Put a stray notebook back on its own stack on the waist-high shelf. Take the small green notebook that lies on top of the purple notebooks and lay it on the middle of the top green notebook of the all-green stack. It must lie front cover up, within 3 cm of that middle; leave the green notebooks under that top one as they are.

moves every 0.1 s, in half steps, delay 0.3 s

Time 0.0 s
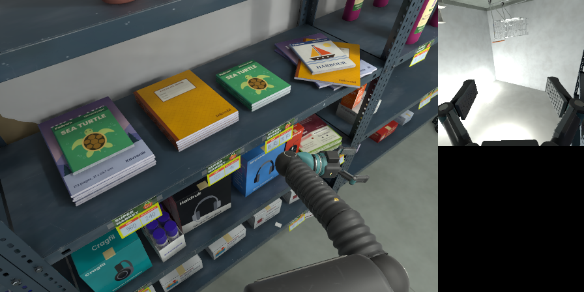C547 R606684401599512506495498600096e577661307

hold
R500494500
R500482500e500482500
R500464500e500464500
R502452499e500454500
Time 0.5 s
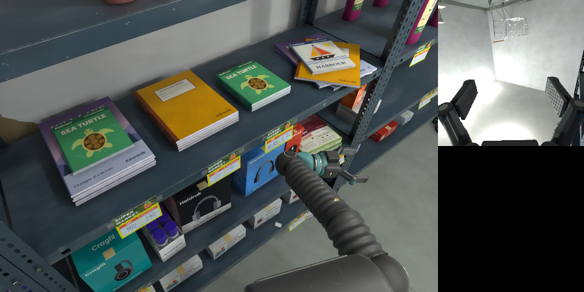C547 R606683401599512506495498600096e577661307

R500446500e500456497
R500450500e502458499
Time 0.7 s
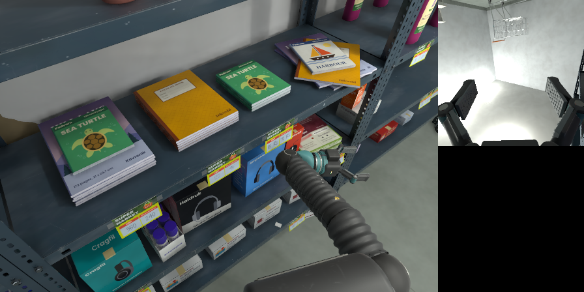C547 R606679401599512506495497600096e577657307

R500458500e500458500
R500464500e500458500
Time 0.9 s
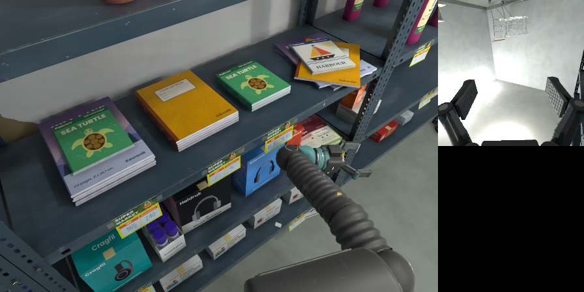C547 R606673401599512506495497600096e577652307

R500474500e500458503
R500488500
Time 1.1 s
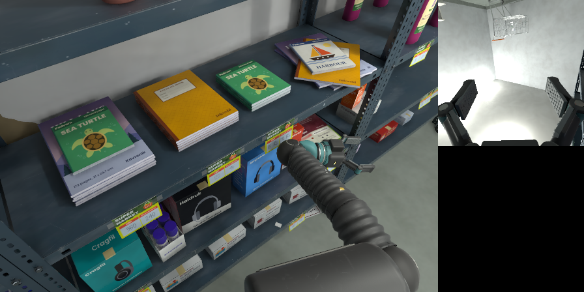C547 R606670401599512506495497600096e577648307

hold
hold
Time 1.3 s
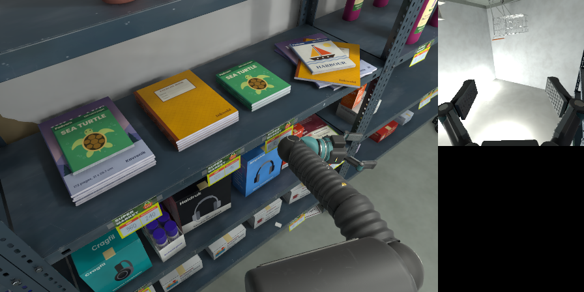C547 R606667401599512506495498600096e577643307

hold
hold
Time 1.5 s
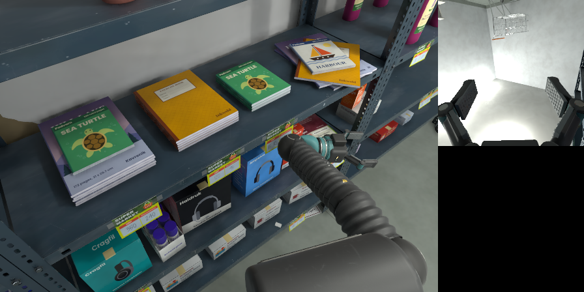C547 R606667401599512506495498600096e577643307

R477502506499486506460
R450506511500470513460
R423508512503458526460
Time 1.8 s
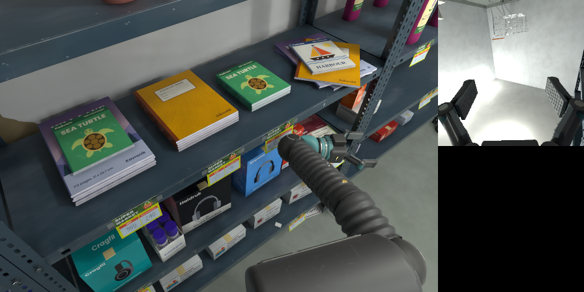C547 R606666401599512506495498600096e577643307

R407508512506454536500
R398502504510462548500
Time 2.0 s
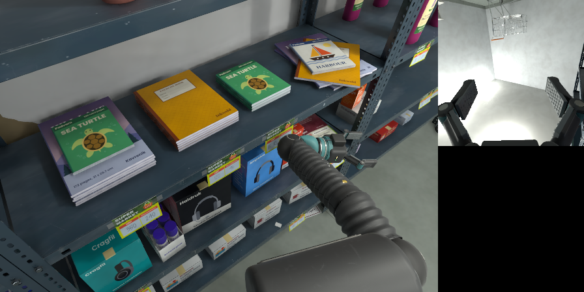C547 R603667401598515512488498599096e578643304

R397500495512474557460
R399494488513490561460
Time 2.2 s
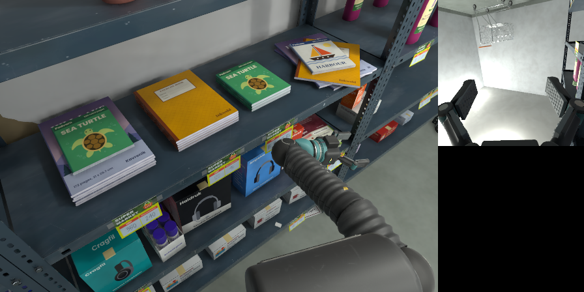C547 R594668403593524527473495596094e580642298

R405488483514502563460
R411486478511516563465
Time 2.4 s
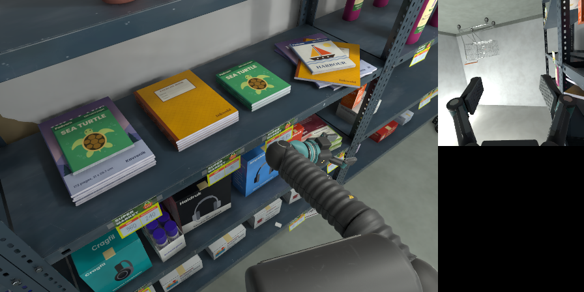C547 R581668402580543541463483591052e582643295

R418482473509526559500
R422482472508534555500
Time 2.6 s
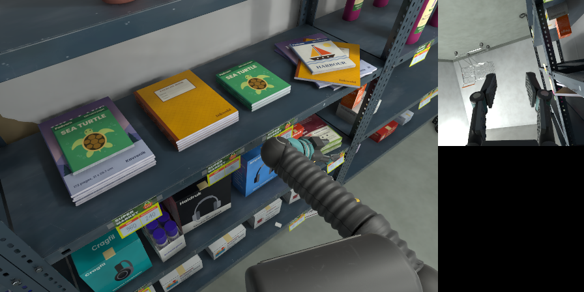C547 R573667401572554543466474590028e583643295

R426478471506538553500
R429478472506542549500
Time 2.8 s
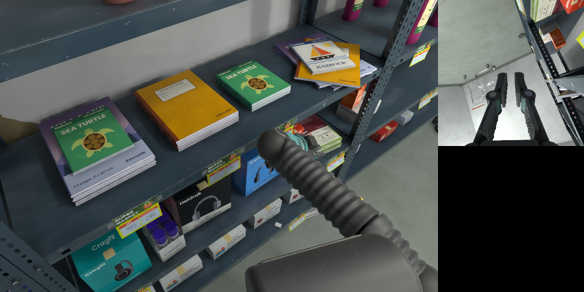C547 R564666398561567541479464591000e582643297

R432478472503546546500
R435478472502550544500
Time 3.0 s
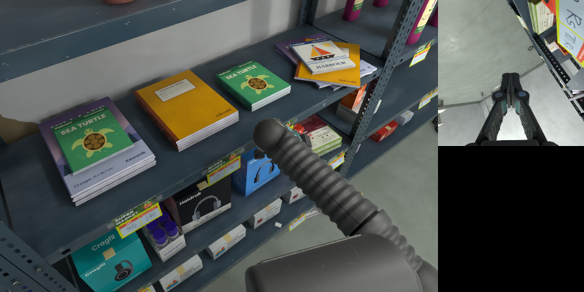C547 R556664395552577536498459591000e580642299

R438476473501552543500
R438476473499554541500
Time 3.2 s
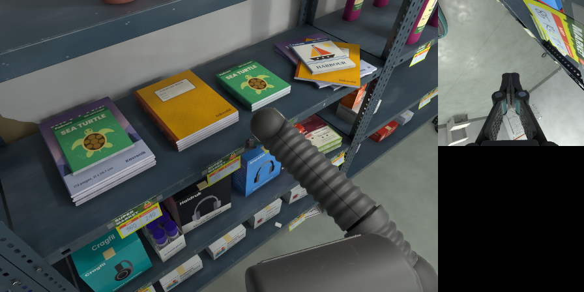C547 R547661391541587528524460588000e578642302

R438476473498554540500
R439476474498554537500
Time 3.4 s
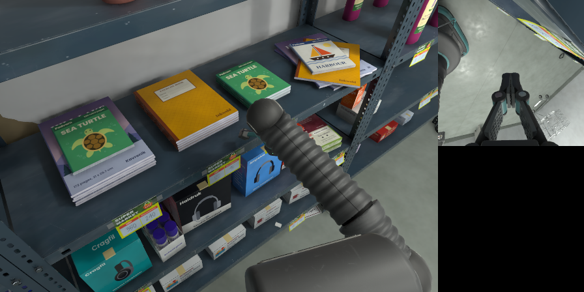C547 R542659389534591523541463584000e576643305

R439476474496554537500
R437476475494556538500
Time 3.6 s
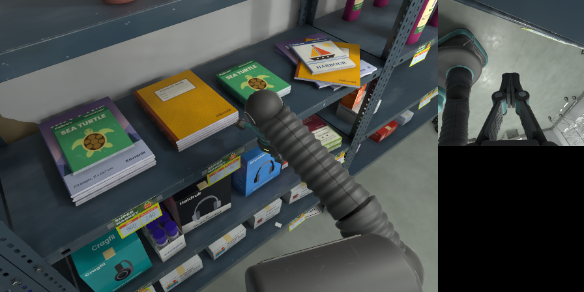C547 R535656386524595518561471574000e574643307

R437474475493556536500
R437476478493554536500
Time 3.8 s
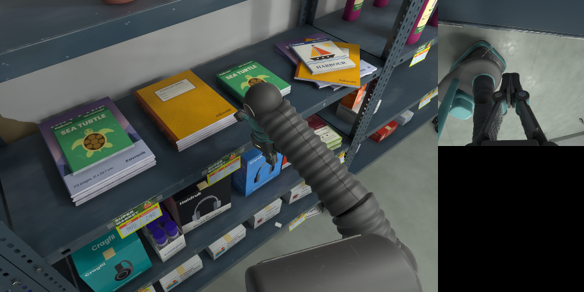C547 R527653382512599512580483557000e572643309

R437476478491554537500
R437474478490554539500
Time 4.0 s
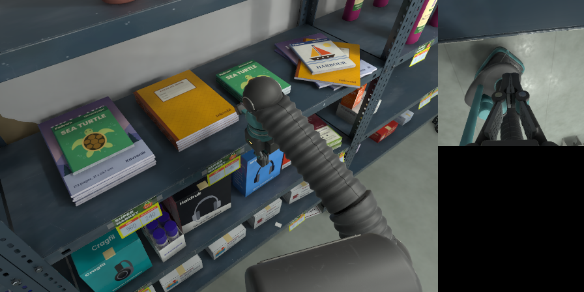C547 R521650379501600508592496540000e571643310

R434474481488554537500
R431474480487552538500
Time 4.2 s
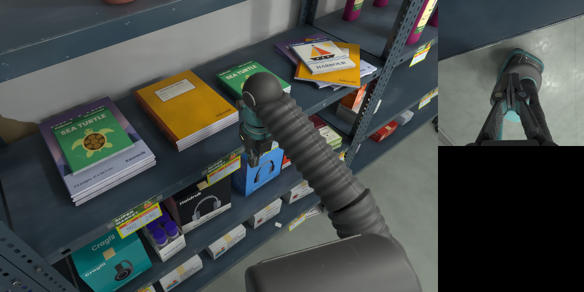C547 R516648377493599507596505526000e571643310

R430476482487550541500
R428474483485550542500
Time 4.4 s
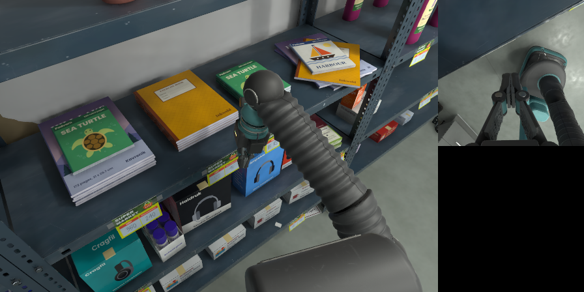C547 R509646375481598506598519507000e571643310

R424474484483548544500
R418474486482546545500
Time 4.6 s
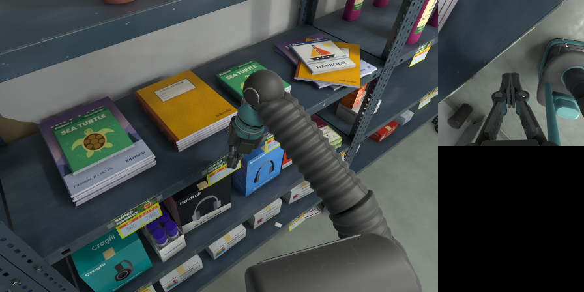C547 R502643373469595506594532488000e572643309

R413472487482544548500
R406472487482542548500
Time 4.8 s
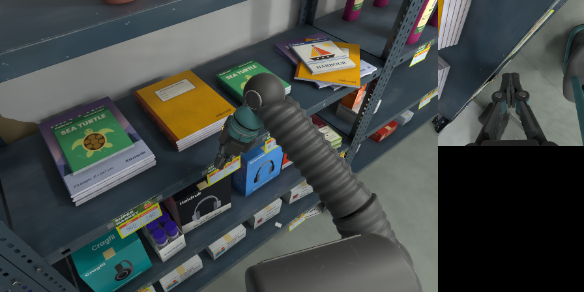C547 R492640371453588508581546465000e573643307

R400470490481538550500
R394468492483532549500
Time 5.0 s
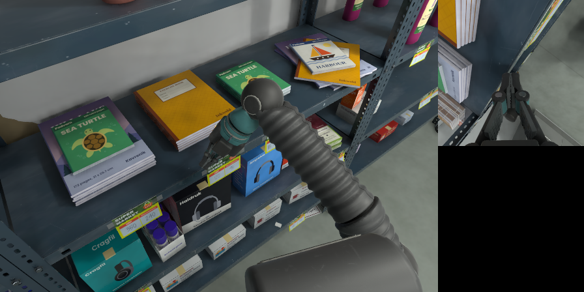C547 R485638369444582510570553453000e574643305

R391468494485526545500
R389470498486520537500
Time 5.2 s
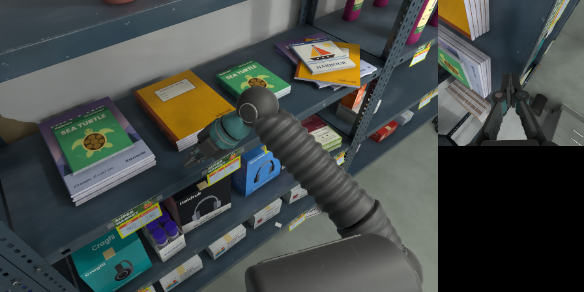C547 R475635368433573514553560440000e575643304

R389472501489516529500
R388472504493514521500
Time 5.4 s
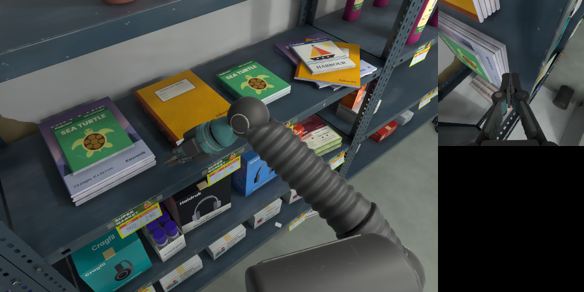C547 R464631367423562517536563431000e574643305

R394474505494512512500
R413480505497510505500
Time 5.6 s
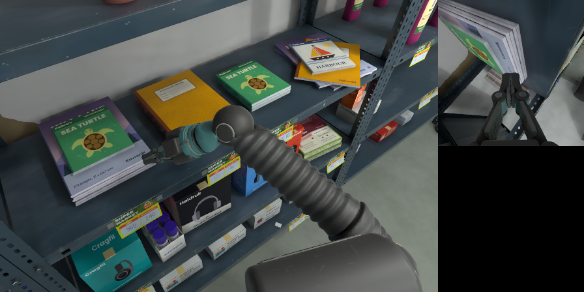C547 R449628366417552520521563425000e568643308

R434486504498508501500
R466490502
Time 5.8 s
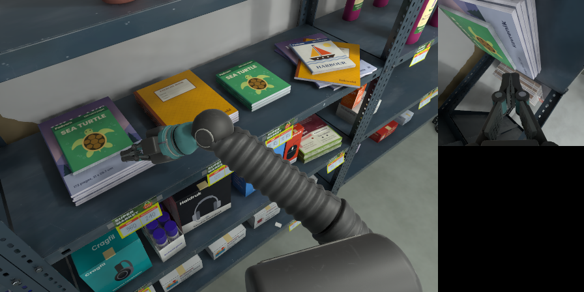C547 R438625366416549523515562423000e559645312

hold
hold
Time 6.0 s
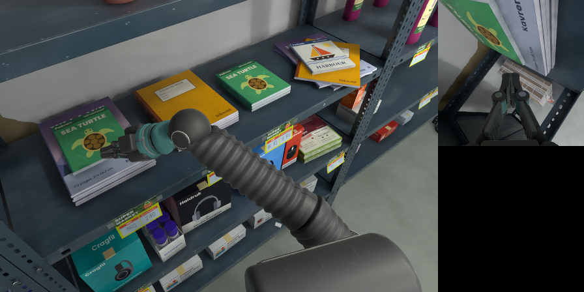C547 R432623367416549524513562422000e551647315

hold
hold
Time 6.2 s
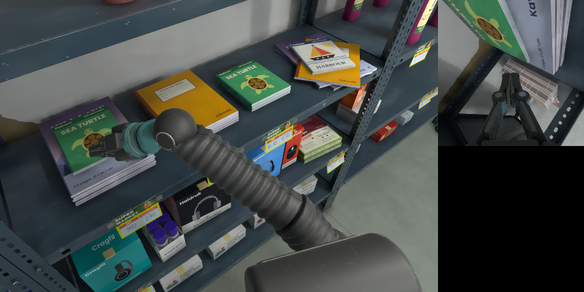C547 R429623367416549525512562422000e549648315

R496504511513490494500
R490508523525480490500
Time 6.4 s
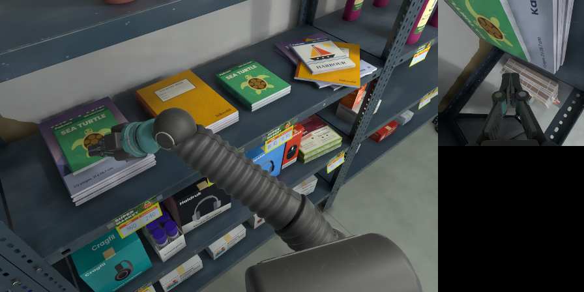C547 R429623367416549525512562422000e550648315

R485514532534474486500
R486514534542470485500
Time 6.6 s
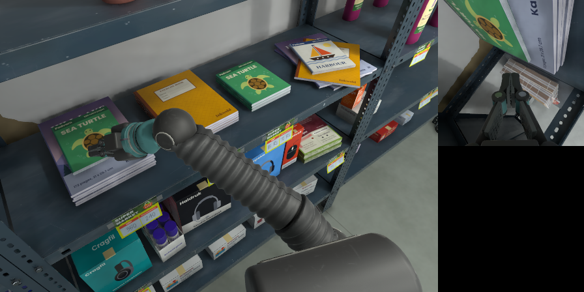C547 R429623367416549525515564425000e549648316

R486516537545468483500
R485516540543468484500
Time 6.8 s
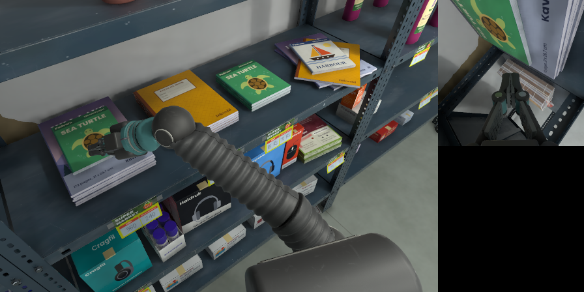C547 R428624370416549523522570432000e546650319

R483518539543468484500
R483518539540470483500
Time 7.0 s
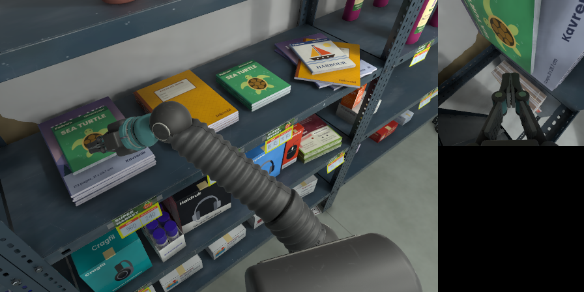C547 R426626374417551522536579451000e543651322

R481520538531478488500
R482522532518488494500
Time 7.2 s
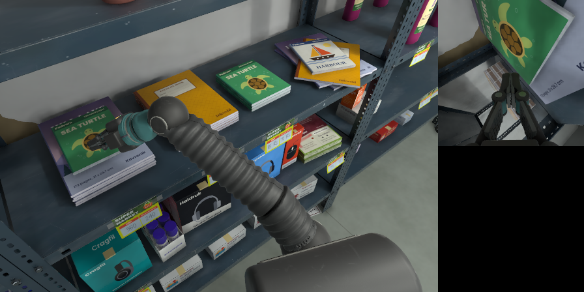C547 R424628379417553520545583469000e538654326

R490514520
hold
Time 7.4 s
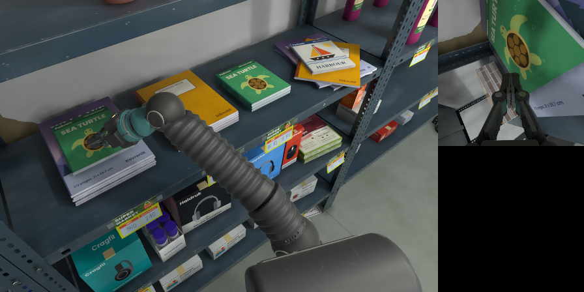C547 R422630383418554519552584484000e533658330

R502498499500500500500
hold
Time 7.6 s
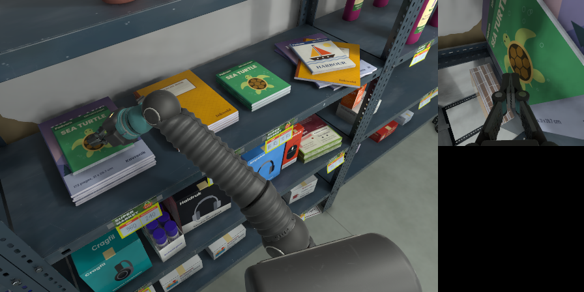C547 R421632385418554519553584487000e532659332

hold
R500506500
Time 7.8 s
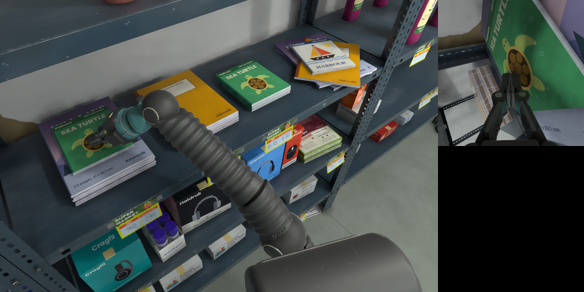C547 R421632385418554519553584487000e532659332

R500518500
R500522500
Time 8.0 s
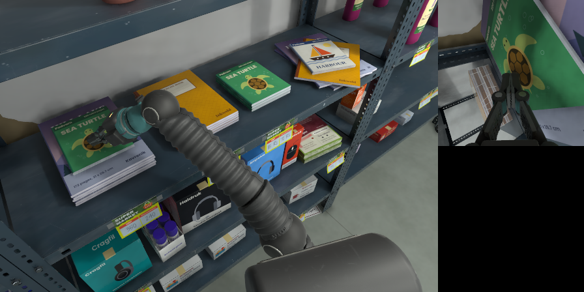C547 R421632385418554519553584487000e532659332

R502518499
R503518495
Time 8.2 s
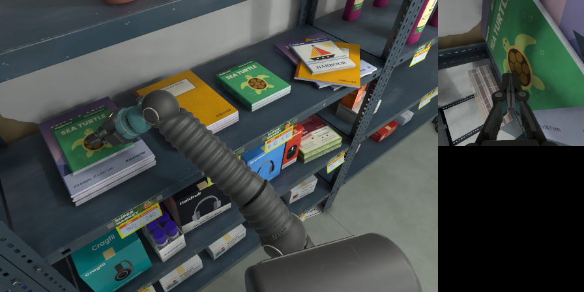C547 R420633385418554519553584487000e533658331

R510520487
R521516471
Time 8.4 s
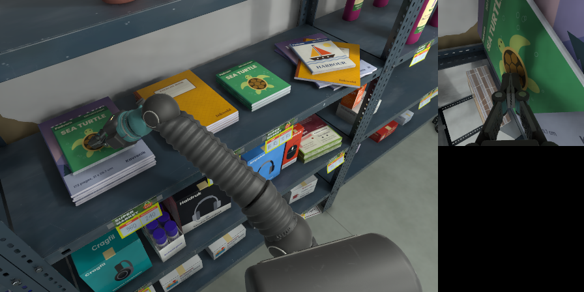C547 R420634385418554519552584487000e536656329

R530514454
R535514442
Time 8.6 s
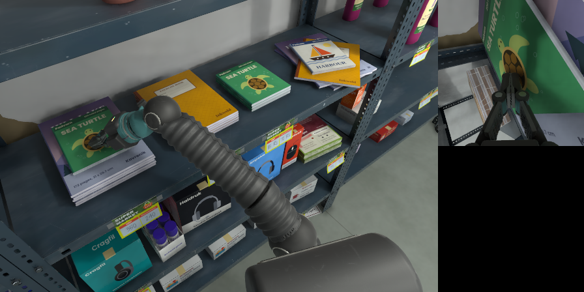C547 R422635384417553520551585488000e538654327

R539514439
R537512443
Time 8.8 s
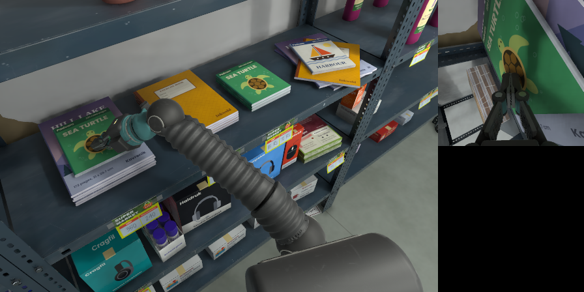C547 R424635381417553520551585488000e544651323

R528514455
R516514469
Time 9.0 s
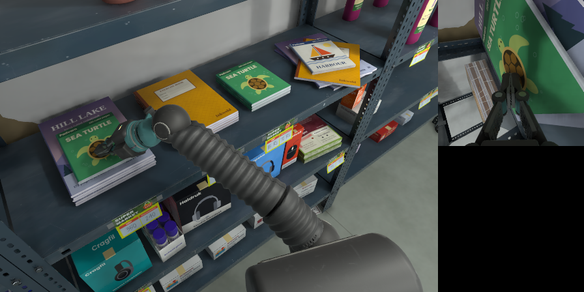C547 R428635375417553520551585488000e551648317

R506514485
hold
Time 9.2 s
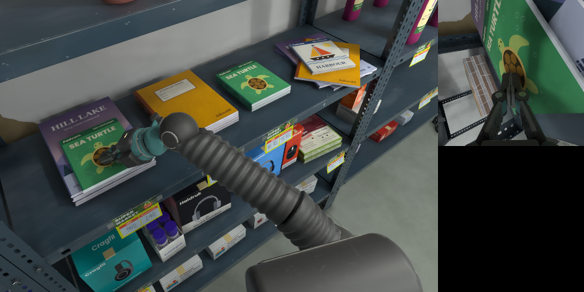C547 R432635370417553520551585488000e556646314

hold
R502484493498500501530
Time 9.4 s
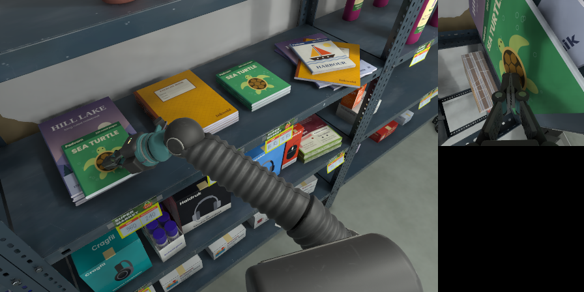C547 R434635367417553520551585488000e557645313

R510470484499500506500
R532464470498502517500
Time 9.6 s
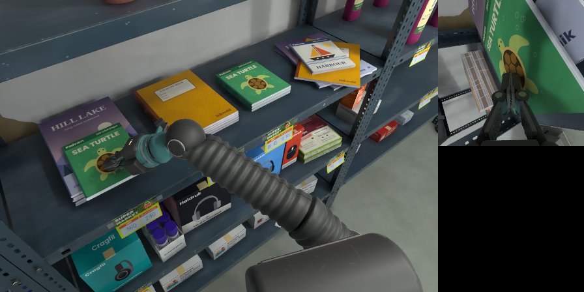C547 R434635367417553520551585488000e557645313

R553474458497506528500
R570484450498508537500
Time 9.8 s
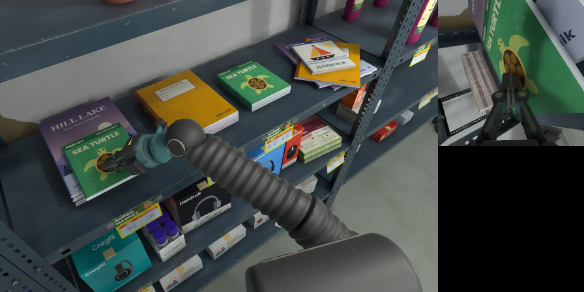C547 R434633366417552520550585487000e558645312

R570500450500506538500
R553526464499506534500
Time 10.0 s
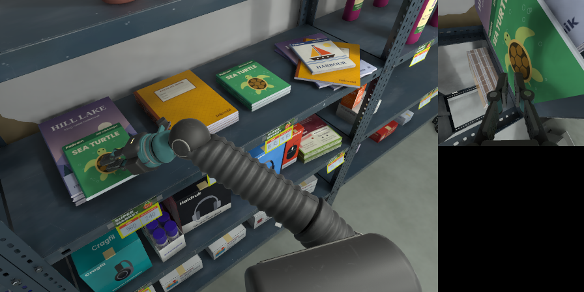C547 R438630363414546520544589486027e568643307

R531546481498504527500
R507550502498504517500
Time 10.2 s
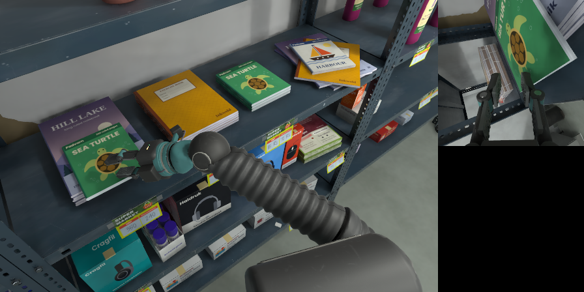C547 R445628357409533523530594485030e581642299

R494540518500502510500
R482526529
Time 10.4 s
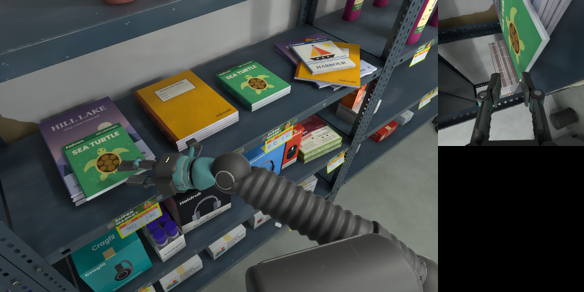C547 R450632354406522524519597483030e589643295

R477512536
R476504537
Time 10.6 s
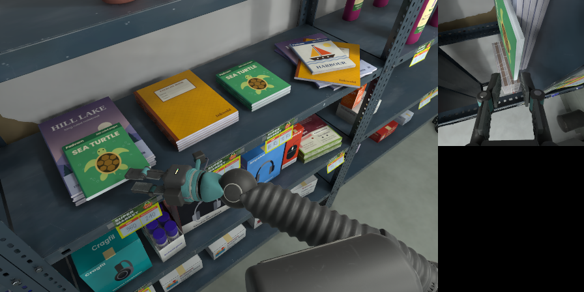C547 R450638355405516525512598483030e589643295

R478502533500502500500
R488500520
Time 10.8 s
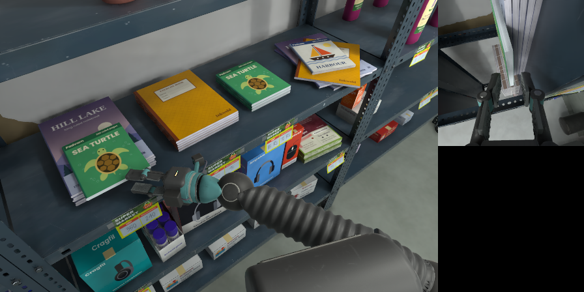C547 R449639358405516525512598483030e586643296

R495500507
hold
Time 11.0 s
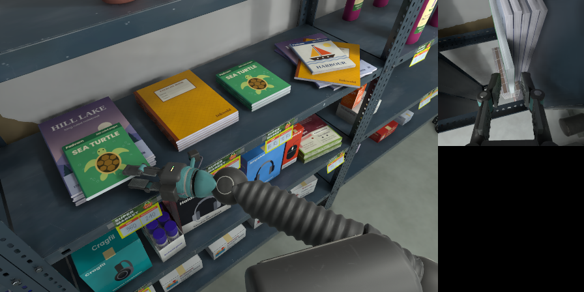C547 R445639362405516526512598483030e583643298

hold
hold
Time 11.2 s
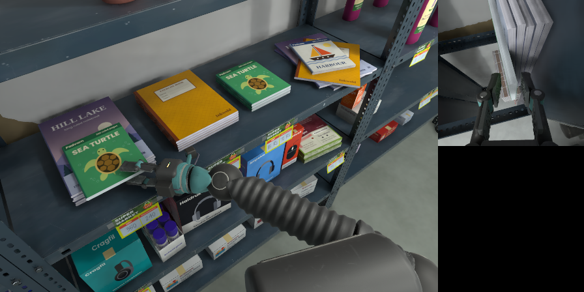C547 R445639363405516526512598483030e582642299

R502500499500500500470
hold
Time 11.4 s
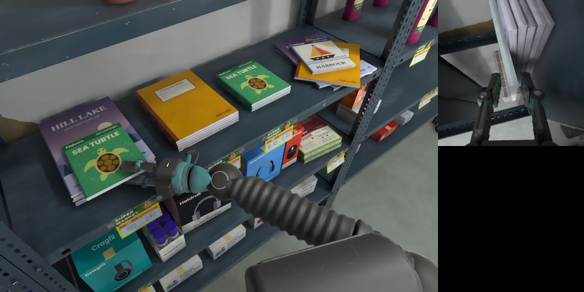C547 R445639363405516526512598483030e582642299

hold
hold
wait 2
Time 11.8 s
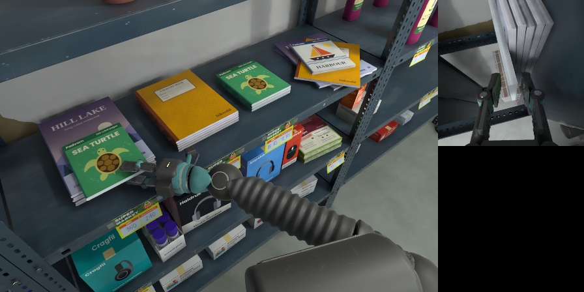C547 R445639363405516526512598483030e582643299

hold
hold
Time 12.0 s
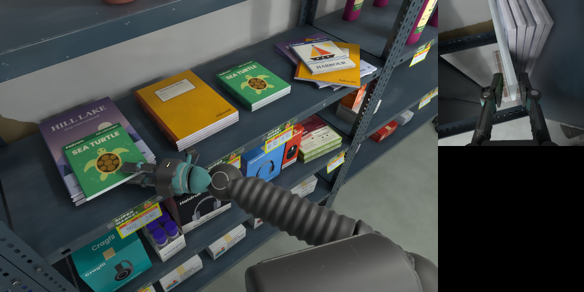C547 R445639363405516526512598483015e582642299

R501488502
R501460502
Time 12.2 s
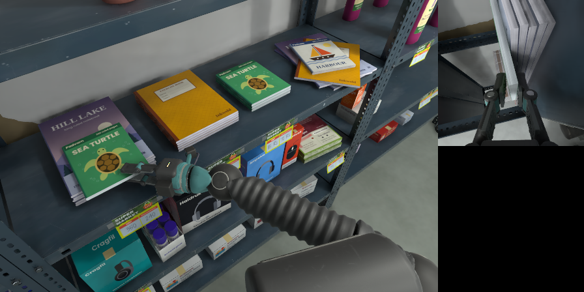C547 R445639363405515526511598484014e582642299

R502434503
R508418507
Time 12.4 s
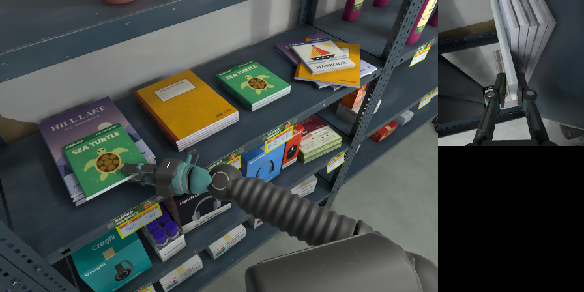C547 R445639363405515526511598484014e582643299

R528422519
R558438538498500501500
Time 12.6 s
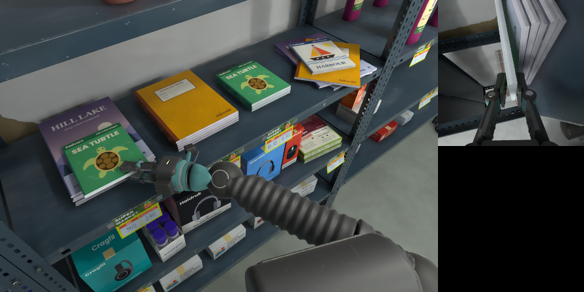C547 R445631363405515526511598484010e581642299

R581460554
R589480562
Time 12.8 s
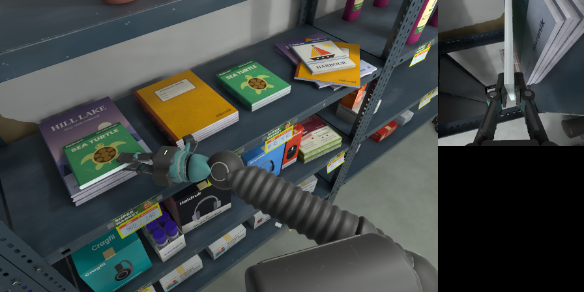C547 R446625364405516526512598483010e580642300

R592492565501502502500
R593496567
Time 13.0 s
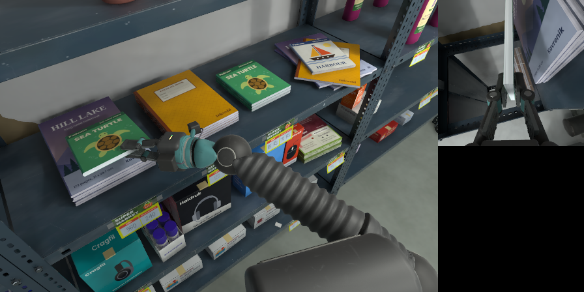C547 R455619371405517525513598482010e581642299

R593498567
R593500567
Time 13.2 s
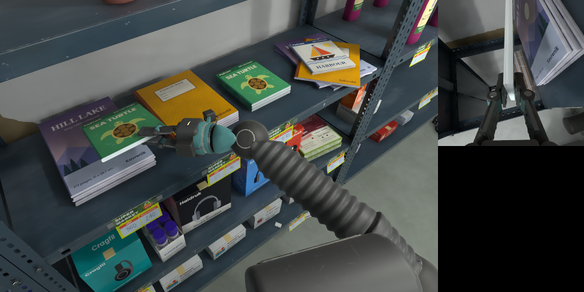C547 R462618376405517525512598482010e582643297

R593500567
R593502567
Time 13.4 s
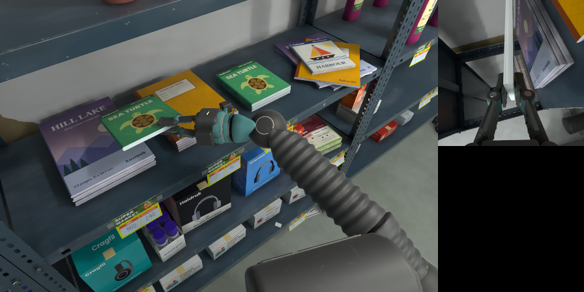C547 R472618383405517526512598482010e582643296

R593504567501502502500
R593504567
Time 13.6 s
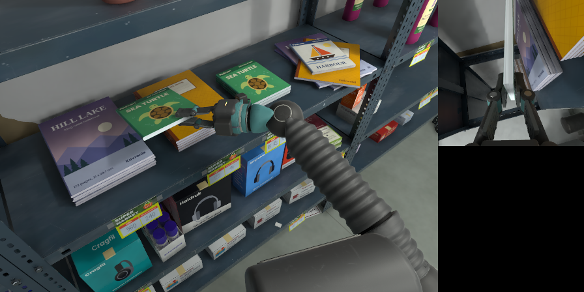C547 R482618390405517526512598482010e581643297

R593508567
R593510569501502502500
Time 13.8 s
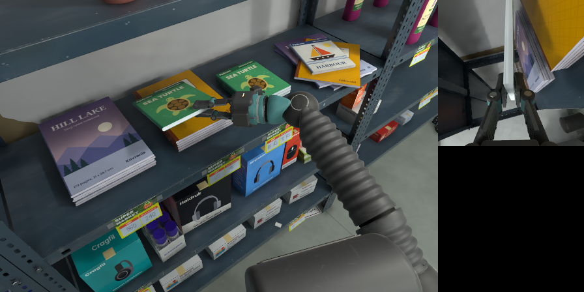C547 R492618397405517526512598482010e580642299

R593510567
R592512568
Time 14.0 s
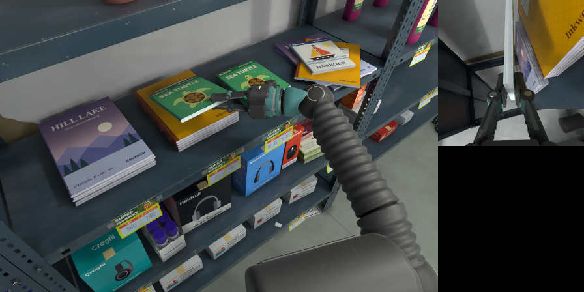C547 R504619406405517526512598482010e579642302

R592514568
R593516569500502500500
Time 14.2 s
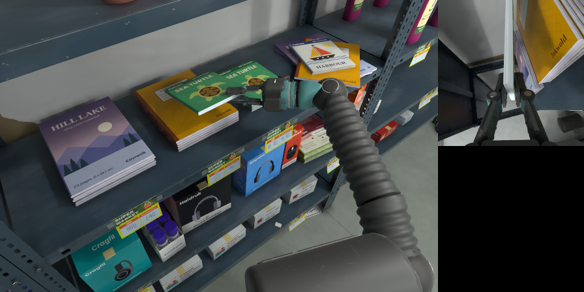C547 R514620413405516526512598483010e578643307

R593516567
R592514568501502502500
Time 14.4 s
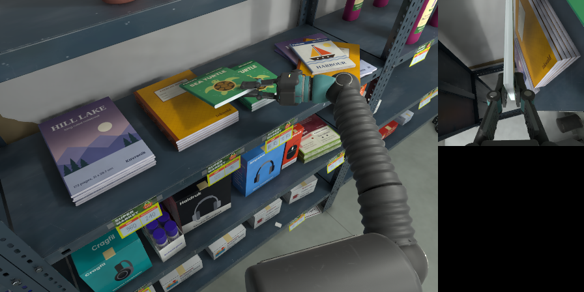C547 R524621420405516526512598483010e579643314

R581512561
R564512549
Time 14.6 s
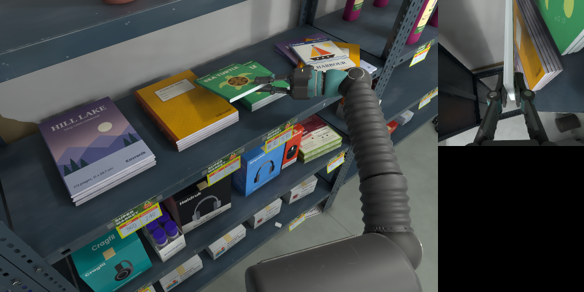C547 R531622426405517527513598482010e581644321

R542506531
hold
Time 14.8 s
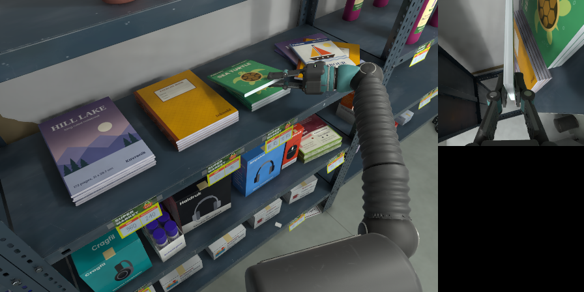C547 R543624434405517527512598482010e583646328

R502498503
hold
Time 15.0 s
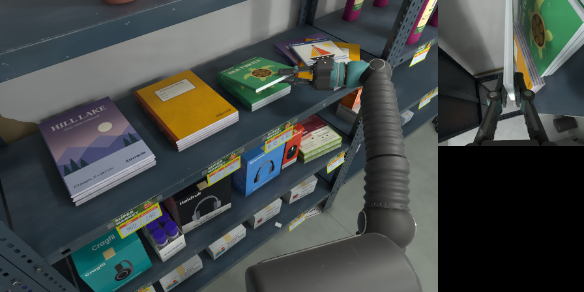C547 R547625437405517527512598482010e585648333

hold
R500522497507500505500
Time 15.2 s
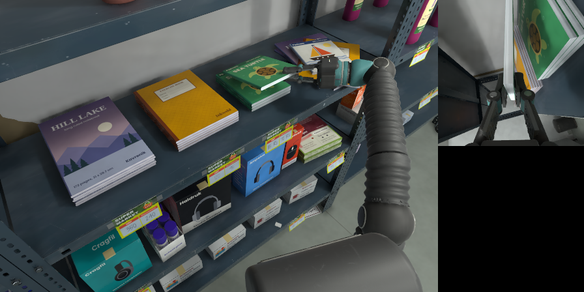C547 R548625438405517527512598482010e585648333

R500546497512500509500
R500556497512500509500
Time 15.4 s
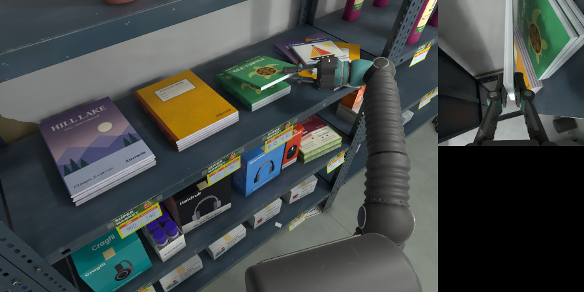C547 R548625438405517528512598482010e585648333

R500556497511498507500
R502548499509498505500
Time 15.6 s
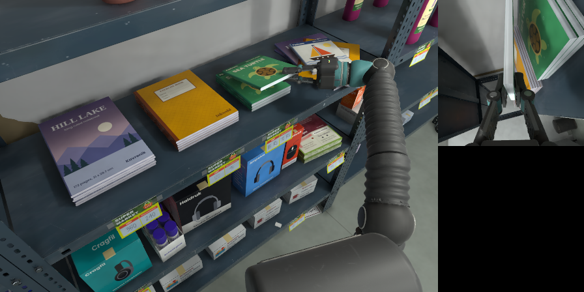C547 R548630438405512528509599486010e585647330

R502538499505500503500
R500522500
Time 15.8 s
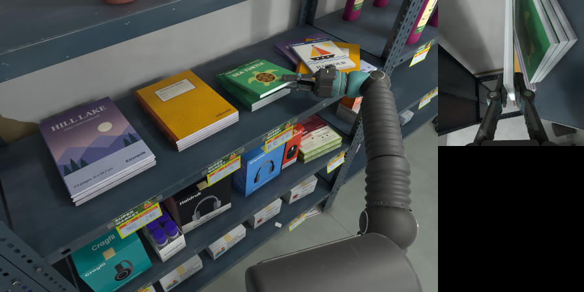C547 R548634438405510528507599489010e585646328

hold
hold
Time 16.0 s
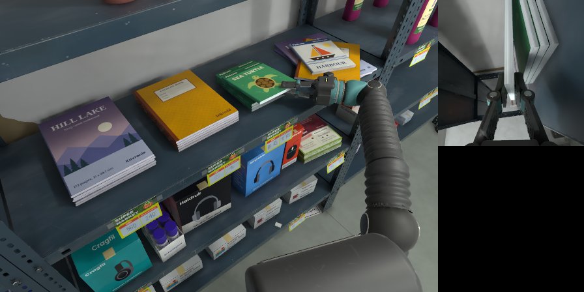C547 R548639438404506528504600494010e584646327

hold
R500500500501500502500
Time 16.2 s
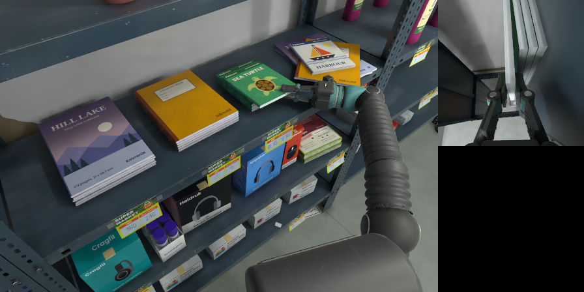C547 R548641437404505529504600495010e584646327

hold
hold
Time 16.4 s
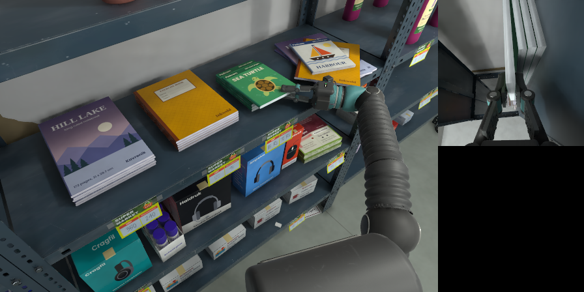C547 R548641437404505529504600496010e584646327

hold
hold
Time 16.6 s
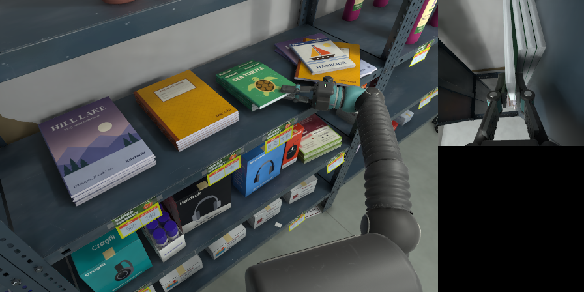C547 R548641437404504529503600496010e584646327

R500500500497500500520
hold
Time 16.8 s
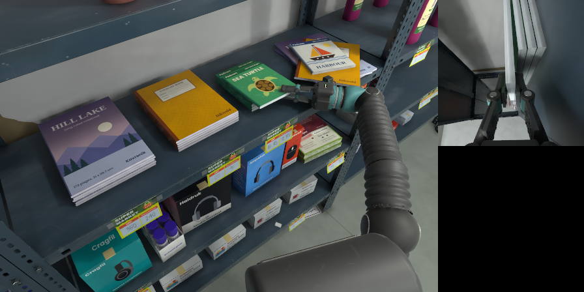C547 R548641438404504529503600496010e584646327

R500500500
hold
hold
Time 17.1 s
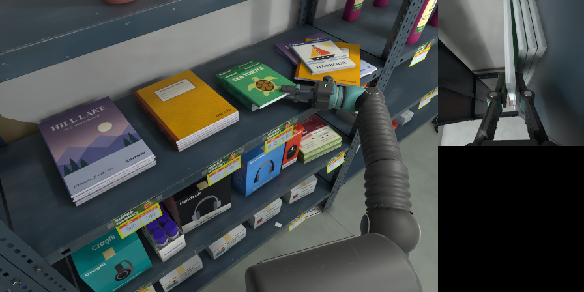C547 R548641438404505529504600496010e584646327

hold
R502500496496500498500
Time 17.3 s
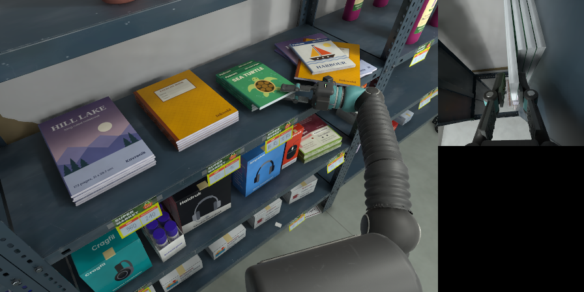C547 R548641438404505529504600496030e584646327

R507502479488500494500
R513502462483500491500
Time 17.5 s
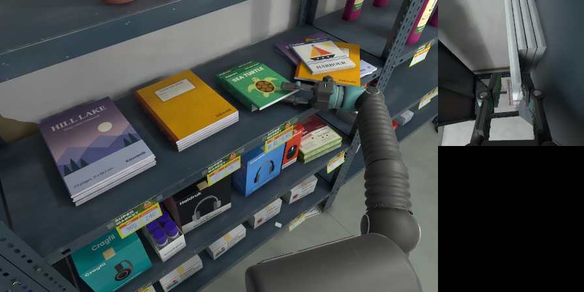C547 R548641438404505529504600495030e584646327

R514498453480500488500
R508494455478498485500
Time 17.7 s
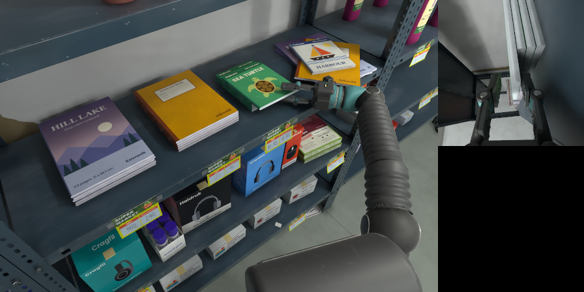C547 R549641435405509528506599490030e584646325

R491480466474498483500
R476474483472500481500
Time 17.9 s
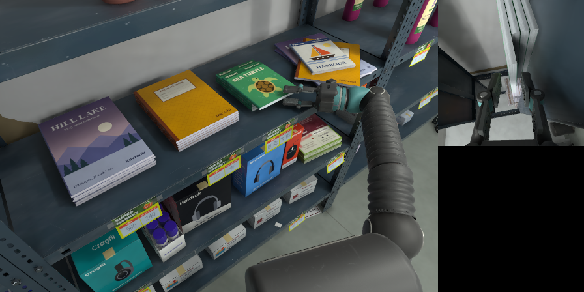C547 R550641430405516527511598482030e584645322

R468476505479500486500
R469486519485500491500
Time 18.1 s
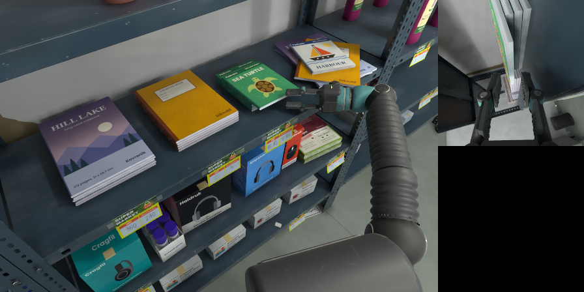C547 R549638427406525525518595473030e583644320

R474496531
R476496534
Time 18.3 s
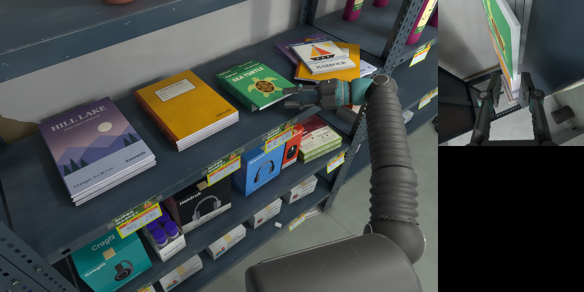C547 R546636428408531523522592466030e583645322

R477500536
R479500529
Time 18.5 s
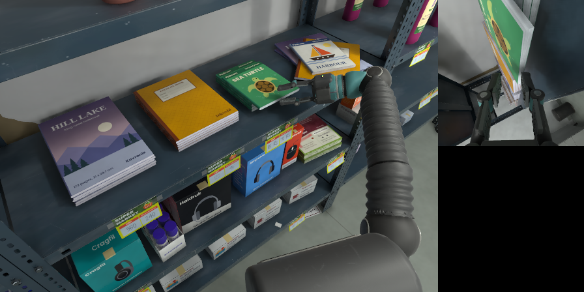C547 R543636431408533523524591465030e583646326

R488500517
hold
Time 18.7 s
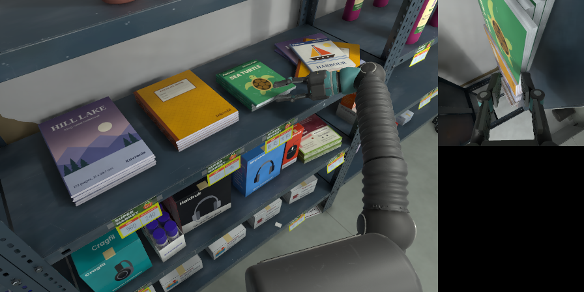C547 R540636434408533523523591465030e583647330

hold
R504498499500500497540
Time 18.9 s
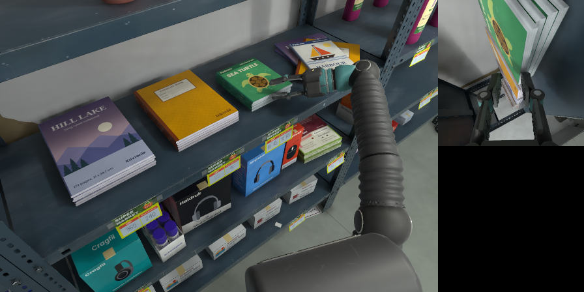C547 R539636436408532523523591465030e583647332

R519490492501500489540
R534480486504502479540
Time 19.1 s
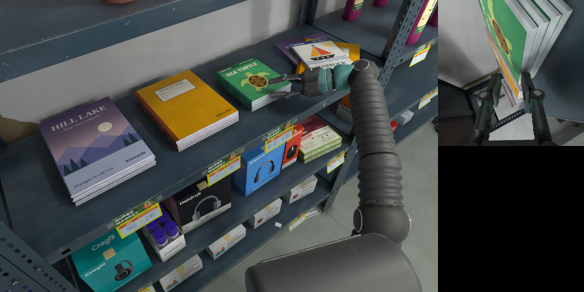C547 R539636436408532523523591465030e583647332

R548468477508502471540
R556464474508502465540
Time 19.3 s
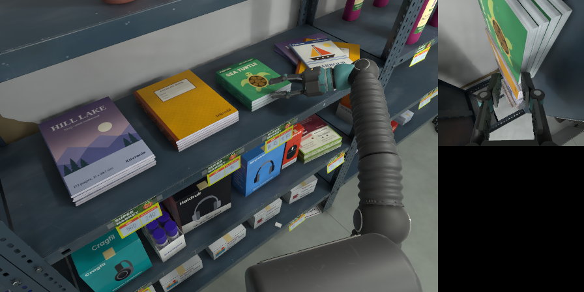C547 R542634435410537523528590466030e583647332

R560464473507504461540
R557466473507504461538
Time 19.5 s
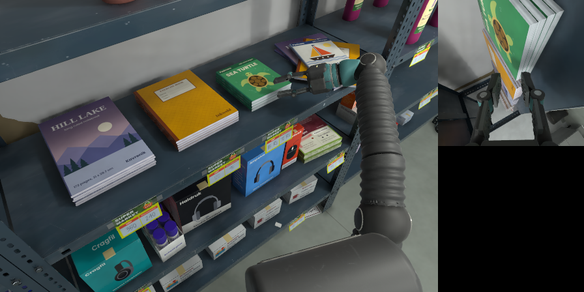C547 R546632433413544525535588467041e584648333

R551470478507502467500
R539476482506502475500
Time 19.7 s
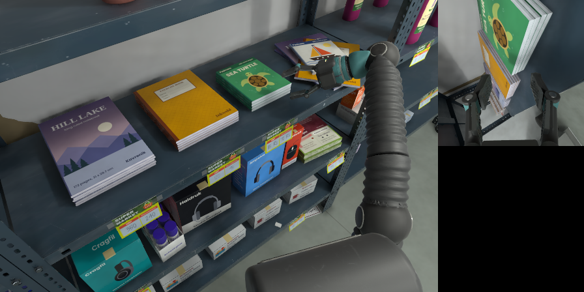C547 R552628430421554527547583470070e585648335

R521488491502500486500
hold
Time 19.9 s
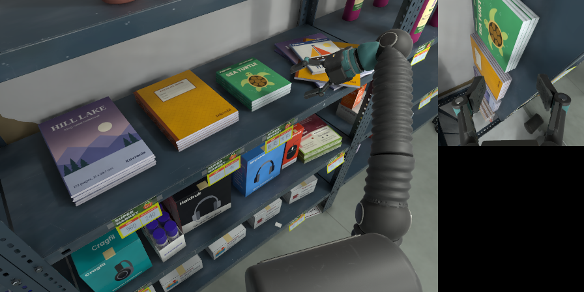C547 R558624428428563530556578472090e586650338

hold
hold
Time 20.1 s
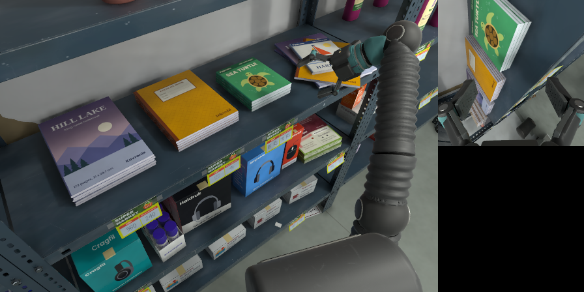C547 R561623426432567531561574472096e587651340

hold
hold
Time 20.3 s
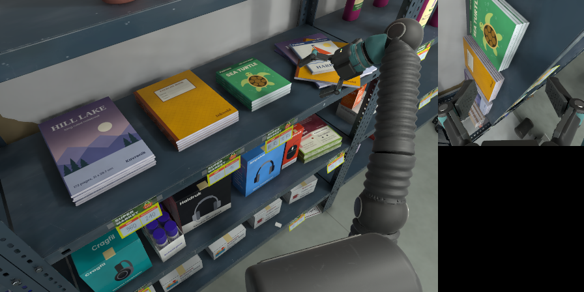C547 R561623427433567531561574472096e587651341

hold
hold
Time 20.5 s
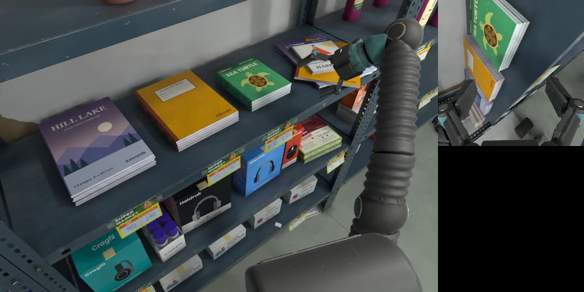C547 R561623427432567531561574472096e587651341

hold
hold
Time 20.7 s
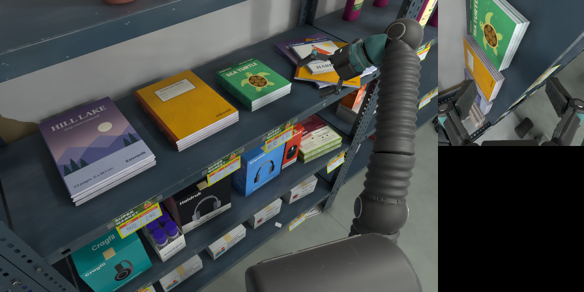C547 R561623427432567531561574472096e587651341

hold
hold
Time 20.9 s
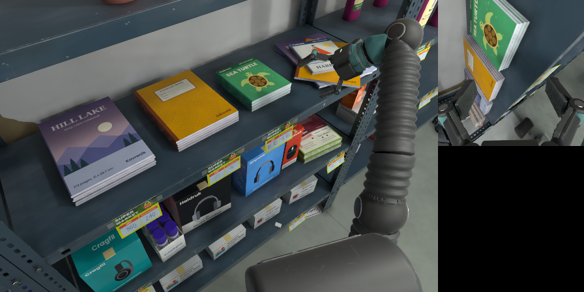C547 R561623427432567531561574472096e587651341

hold
hold
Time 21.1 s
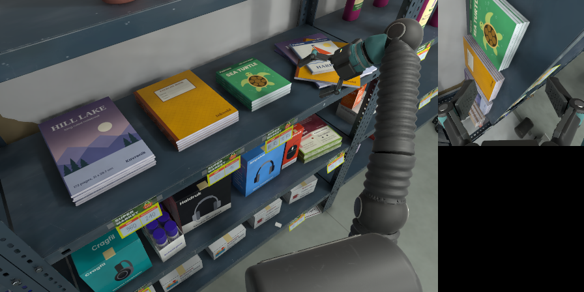C547 R561623427432567531561574472096e587651341

done
